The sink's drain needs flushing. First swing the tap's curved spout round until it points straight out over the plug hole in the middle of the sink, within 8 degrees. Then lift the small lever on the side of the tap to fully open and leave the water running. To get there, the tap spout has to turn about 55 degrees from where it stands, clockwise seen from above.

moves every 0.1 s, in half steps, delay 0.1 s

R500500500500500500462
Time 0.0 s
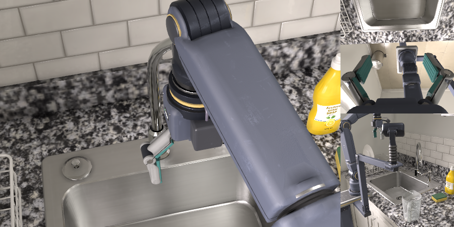C545 R503635361500600500598500521096e532606298

R503502509502496501500
R510504527505490504500
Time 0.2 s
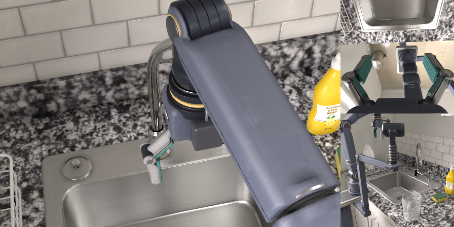C545 R503635361500600500598500522096e532606298

R516506547508484507500
R520506566511478510500
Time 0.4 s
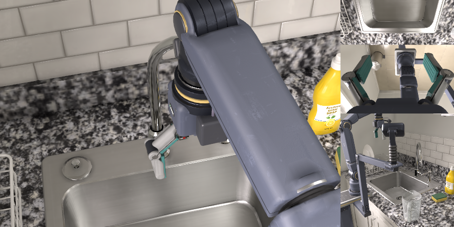C545 R504635365498600502596501527096e531606299

R526508574515474511500
R527510576515474511500
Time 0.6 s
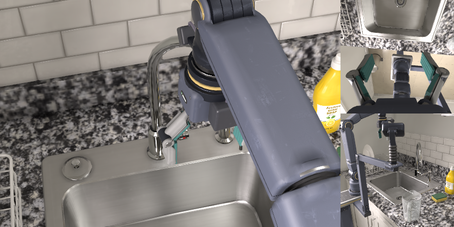C545 R506636373493600506593504536085e531605302

R527510578515474511500
R525510576515474511500
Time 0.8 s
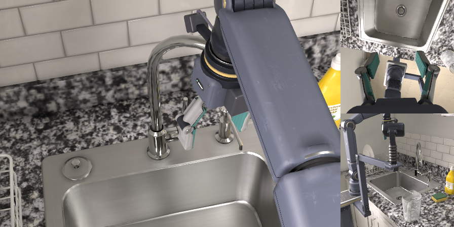C545 R510637382488599511589506545067e531605305

R525510576515474511500
R525510576515472511500
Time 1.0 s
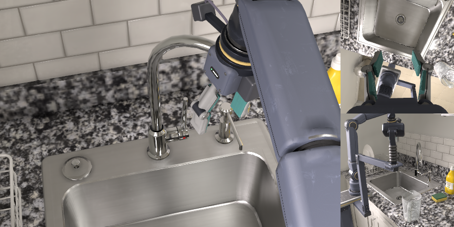C545 R513639392480597515582508557058e530605313

R525510576515472511500
R525512578515474513500
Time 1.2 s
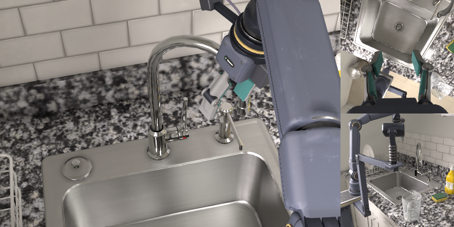C545 R515639399476595517576508564058e530606316

R523512577515474513500
R524514575515474511500
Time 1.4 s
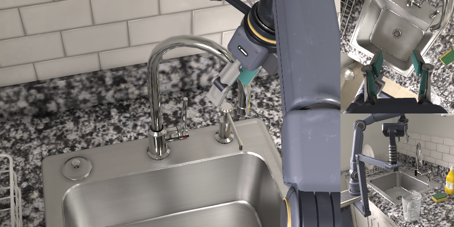C545 R518641408469593519569508572058e530607323

R522516575515474511500
R519516576515474511500
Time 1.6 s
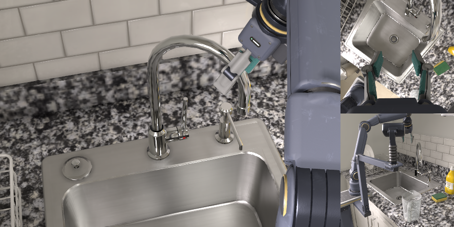C545 R521642416463591521561507579058e531609330

R515520575515474511500
R513524576515474511500
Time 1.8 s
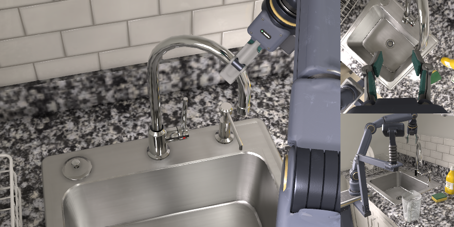C545 R523645426455587521550504587058e534614343

R507532574513478511500
R498542571510484509500
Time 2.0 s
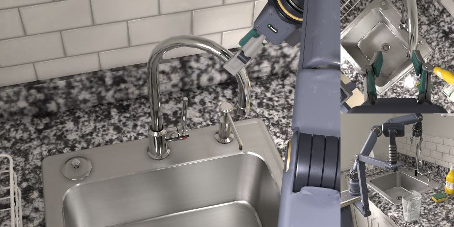C545 R524647433451585521543502590058e536617348

R487548557507490504500
R479550537
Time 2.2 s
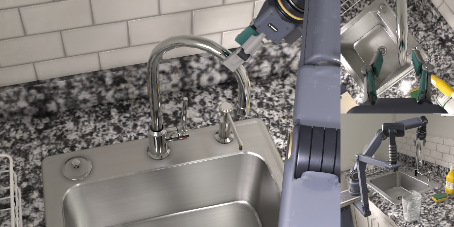C545 R523652440447582521538501593058e538622356

R477540520
R484526510
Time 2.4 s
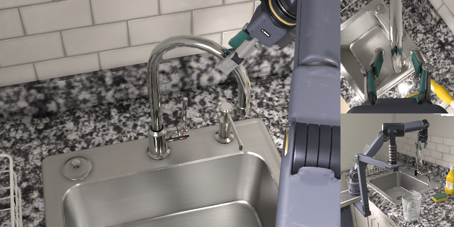C545 R521658444447582521537500593058e538625359

R493512502
hold
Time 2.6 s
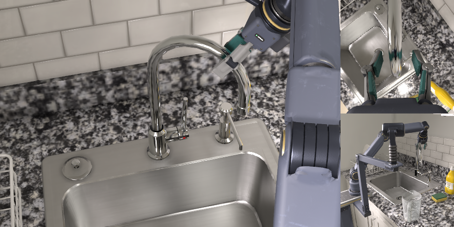C545 R519660444447582521537500593058e537625360

hold
hold
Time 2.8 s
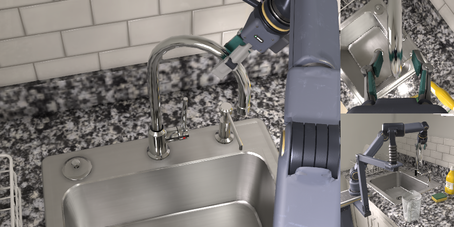C545 R519660444447582521537500593058e537625359

R500500500500500500460
hold
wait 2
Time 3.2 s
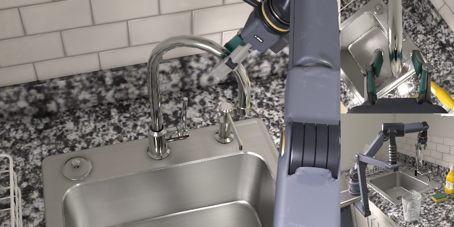C545 R519660444447582521537500593058e537625359

hold
hold
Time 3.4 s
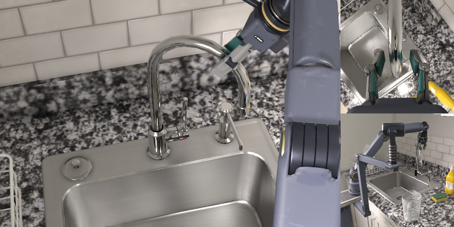C545 R519660444447582521537500593046e537625359

hold
hold
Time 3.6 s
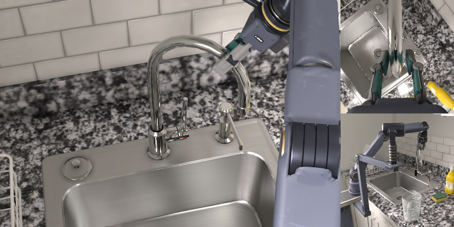C545 R519660444447582521537500593028e537625359

hold
hold
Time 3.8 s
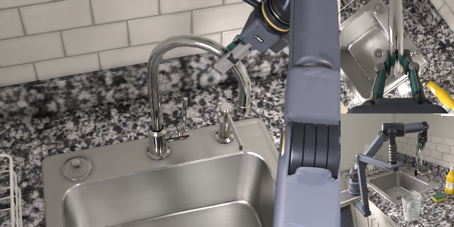C545 R519660444447582521537500593022e537625359

R499500497500502500500
R495500490500510500500
R490500480500518500500
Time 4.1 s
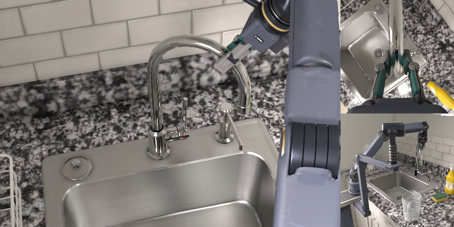C545 R519660444448582522539500592022e536623357

R481498468500526500500
R475498460499532502500
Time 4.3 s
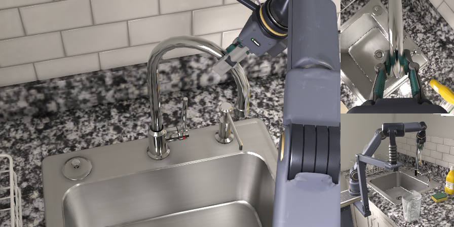C545 R518660442449582525544499590022e535621354

R470500458499536502500
R469500460500536500500
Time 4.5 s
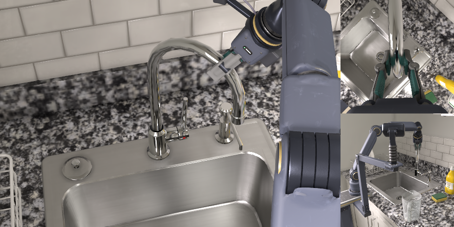C545 R515660437453582534558500581022e531613341

R466498463498534499506
R465498465498534499500
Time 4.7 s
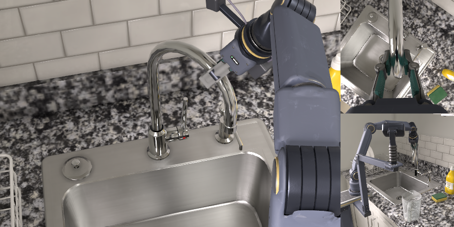C545 R512660433457582539567500574022e530611337

R462498468500534500500
R459498472500534500500
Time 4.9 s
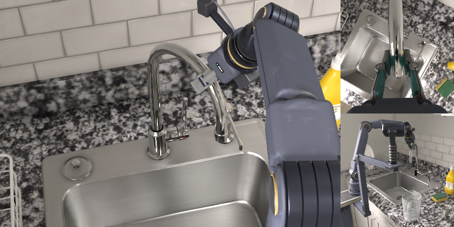C545 R509660430463582544577500564022e529609330

R458498474500534500500
R455498477500534500500
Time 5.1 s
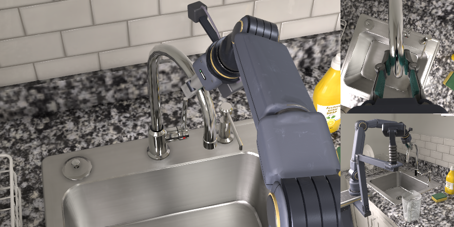C545 R504660426470582549585500553022e527607324

R456500481500534500500
R459500484500530500500
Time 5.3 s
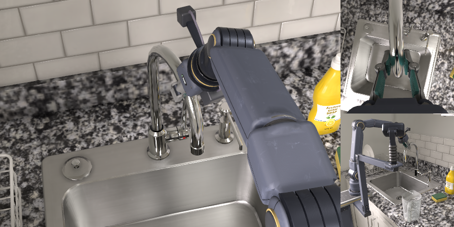C545 R499660424477582552592500540022e527607321

R468498489500522500500
R479498493500514500500
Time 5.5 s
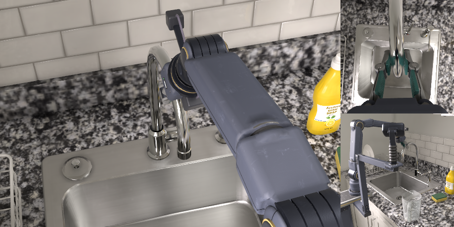C545 R495660422484582555596500528022e526606320

R491498497500506500500
R496498499
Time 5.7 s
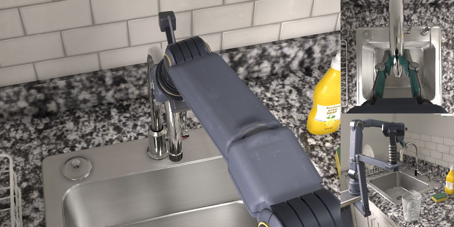C545 R492660421487582556598500522022e525606320

hold
hold
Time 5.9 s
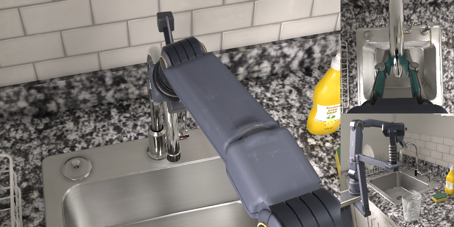C545 R492660421487582556598500521022e525606320

R500498500500498500514
hold
hold
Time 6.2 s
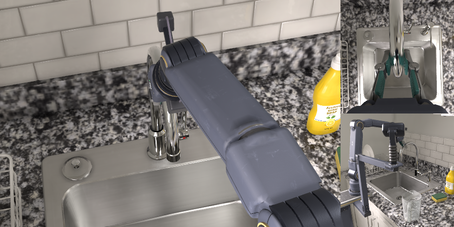C545 R492660421487582556598501522022e525606320

hold
hold
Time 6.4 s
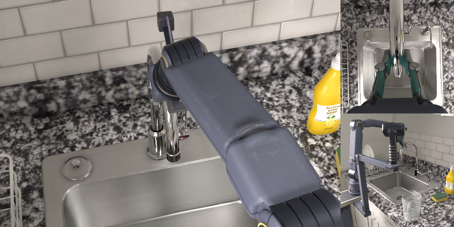C545 R492660421487581556598501522025e525606320

hold
hold
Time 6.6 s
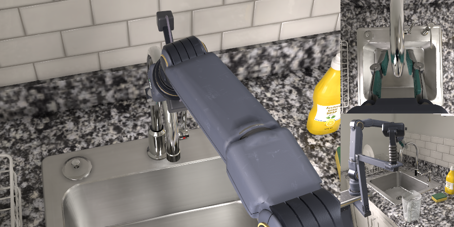C545 R492660421487582556597500522036e525606320

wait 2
R501500498500500500514
R503490491498500499500
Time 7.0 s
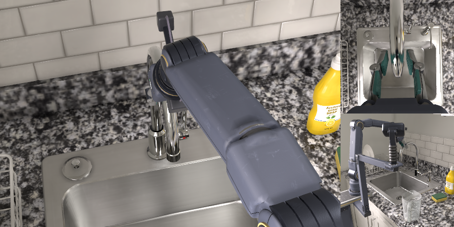C545 R492660421487582556597500522036e525606320

R506474483
R519454475499498502500
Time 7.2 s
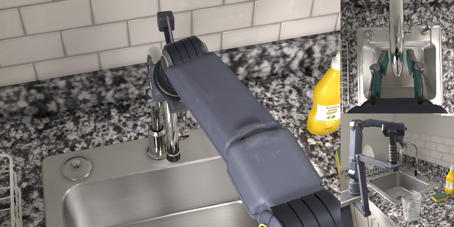C545 R492659421487582556597500522036e525606319

R536442474501496504464
R556464504502494507500
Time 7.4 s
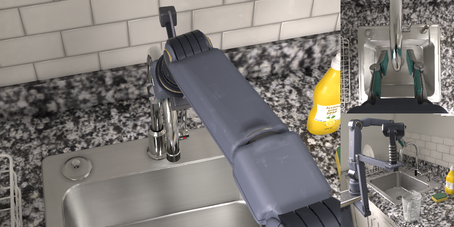C545 R494654418486582556597501523036e527606316

R567500539501494509500
R561528563501492511500
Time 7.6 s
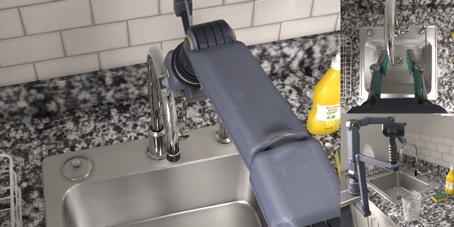C545 R500649417483581556597503525036e529606313

R548546573501492511500
R534558576503494511500
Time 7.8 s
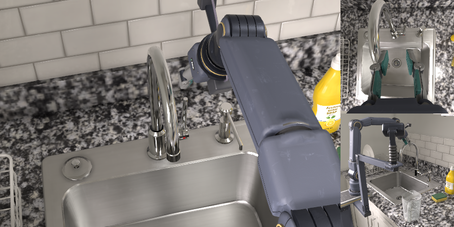C545 R507652424478580555596507528033e528606319

R521564576503494509500
R508570572503492509500
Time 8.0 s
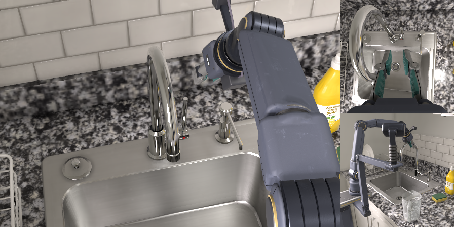C545 R511658433473579555594512531018e527608327

R498572571503492511500
R488574568503492511500
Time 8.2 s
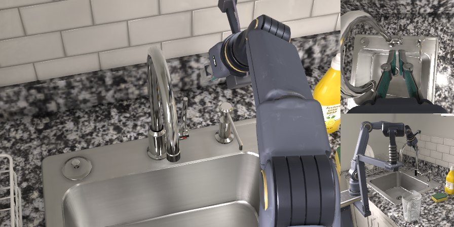C545 R512666441468578554593515534001e527611336

R479576565501492509500
R471576562501494509500
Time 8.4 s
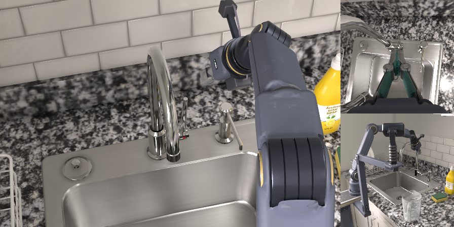C545 R511674449463576554591519537000e528615345

R465576560501494509500
R461574554502496507500
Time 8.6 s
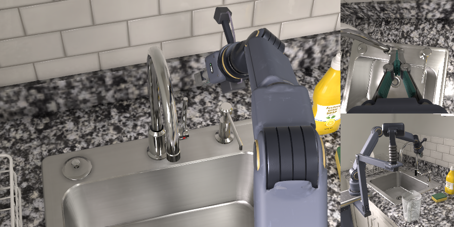C545 R508683456459575553589522539000e528620354

R461568548
R463556541
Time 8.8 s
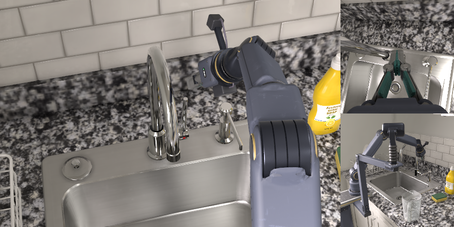C545 R504691462456573552588524541000e528626361

R470544532
R481530519
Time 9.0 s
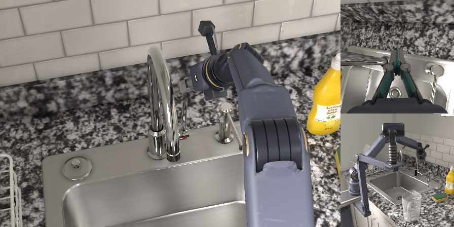C545 R501697467456573552588524541000e527631366

R488516511
R492506504
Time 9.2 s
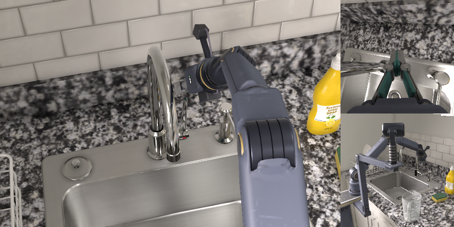C545 R499701469456573552588524541000e526634369

hold
hold
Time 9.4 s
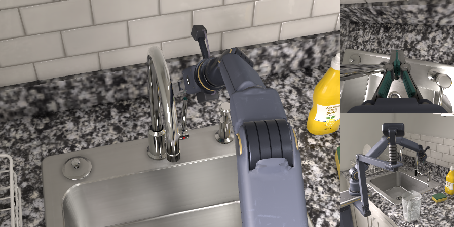C545 R498702470456573552588524541000e525635369

hold
R502502494
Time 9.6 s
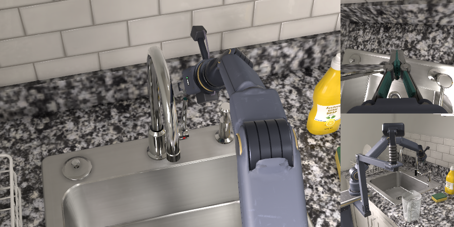C545 R498702469456573552588524541000e525635369

R505506485
R506506475
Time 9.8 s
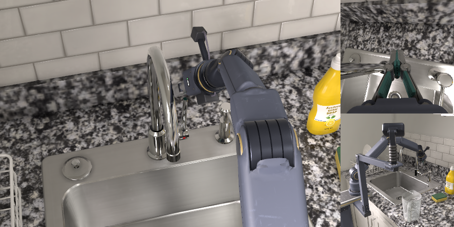C545 R498702468456573552588524541000e526635369

R508504469e501478479
R510508463e501476477
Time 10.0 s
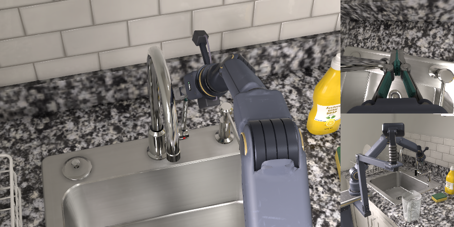C545 R499702465456572553588524541000e526631366

R509510461e509478478
R511514461
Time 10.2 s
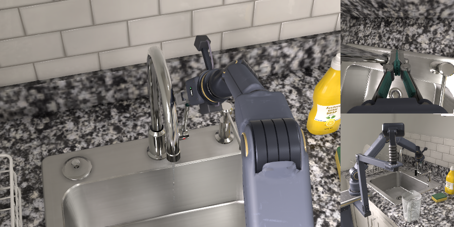C545 R500703462456572553588524541000e527630365

R510516463
R510520463
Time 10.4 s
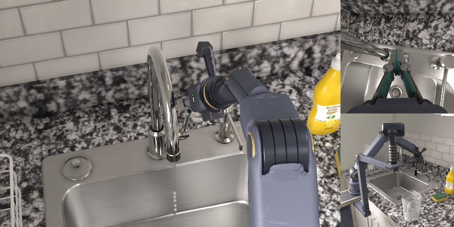C545 R500704458456572553588524541000e528627363

R509522465
R508522469
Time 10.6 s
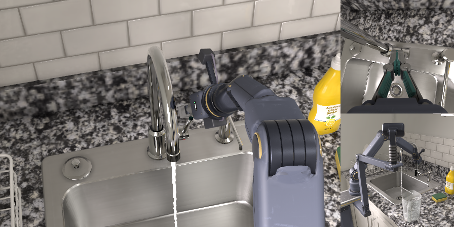C545 R501705454456572553588524541000e530626361

R506522475498500499500
R506518483
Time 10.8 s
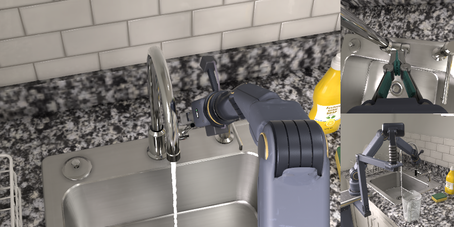C545 R502707451456572553588524541000e531625359

R504514489
hold
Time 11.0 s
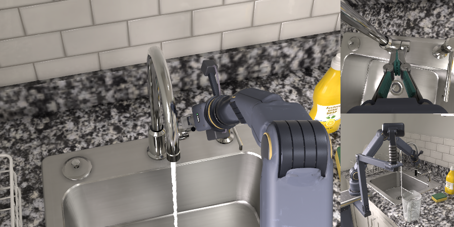C545 R502708450456572553588524541000e532624359

hold
R507488492
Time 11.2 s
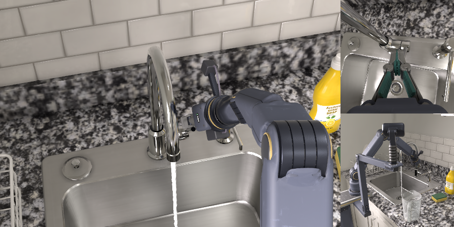C545 R502708450456572553588524541000e532624359

R514462490498500499540
R530434487500500500540
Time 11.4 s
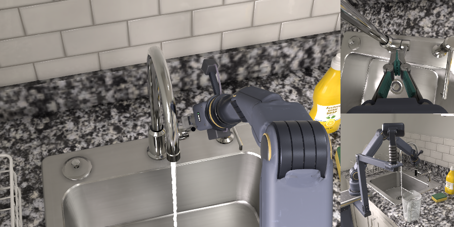C545 R503706449456573552588524541000e532624358

R544418481500500500540
R559418475500500500540
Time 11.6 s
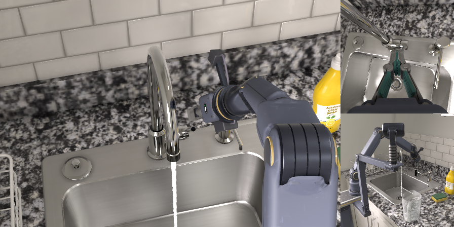C545 R507697448456573553588524541000e532620354

R564424471500500500540
R567434470498500499540
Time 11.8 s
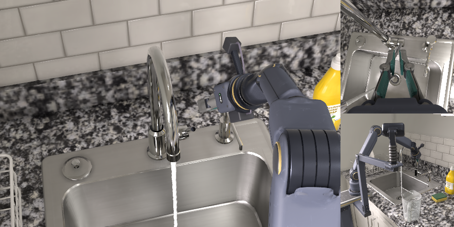C545 R514688445456573553588524541012e533617348

R564444471498500499540
R547460478500500500540
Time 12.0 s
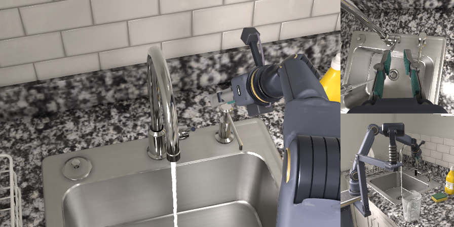C545 R523680440456573553588524540034e535613341

R530474485500500500540
R515488492500500500540
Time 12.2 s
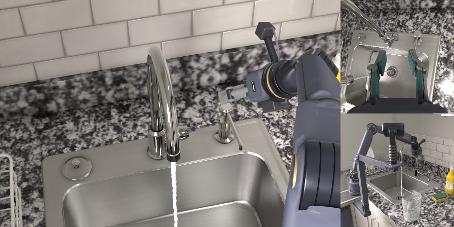C545 R526677439456573553588524540048e536612340

R506498500500500500540
R499500502500500500535
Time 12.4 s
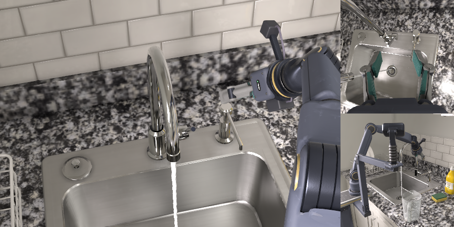C545 R527676438456573553588524540066e536612339

R500500500
hold
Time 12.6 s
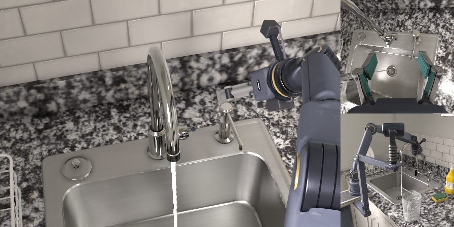C545 R527676438456573553588524540083e536612339

hold
hold
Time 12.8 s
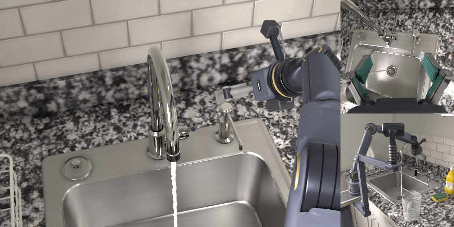C545 R527676438456573553588524540096e536612339

hold
hold
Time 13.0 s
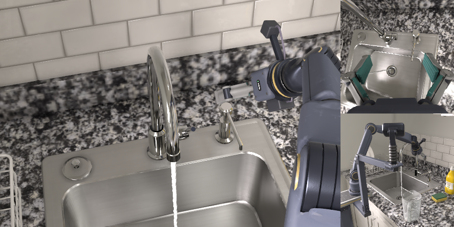C545 R527676438457573553588524540096e536612339

hold
hold
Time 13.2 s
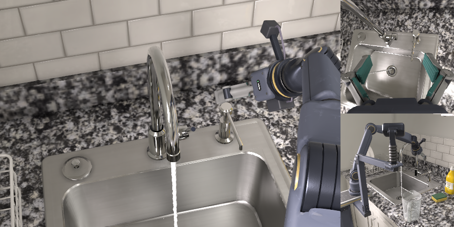C545 R527676438457573553588524540096e536612339

hold
hold
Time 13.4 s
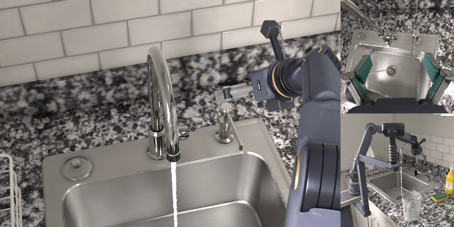C545 R527676438457573553588524540096e536612339

hold
hold
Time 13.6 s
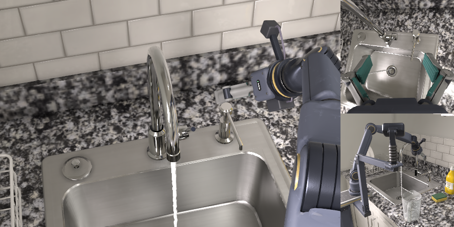C545 R527676438457573553588524540096e536612339

hold
hold
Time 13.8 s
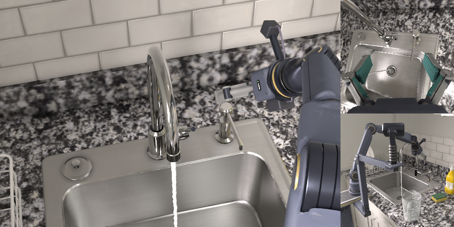C545 R527676438457573553588524540096e536612339

hold
hold
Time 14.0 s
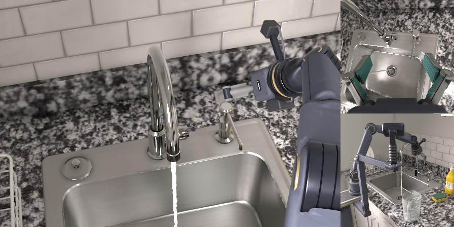C545 R527676438457573553588524540096e536612339

done
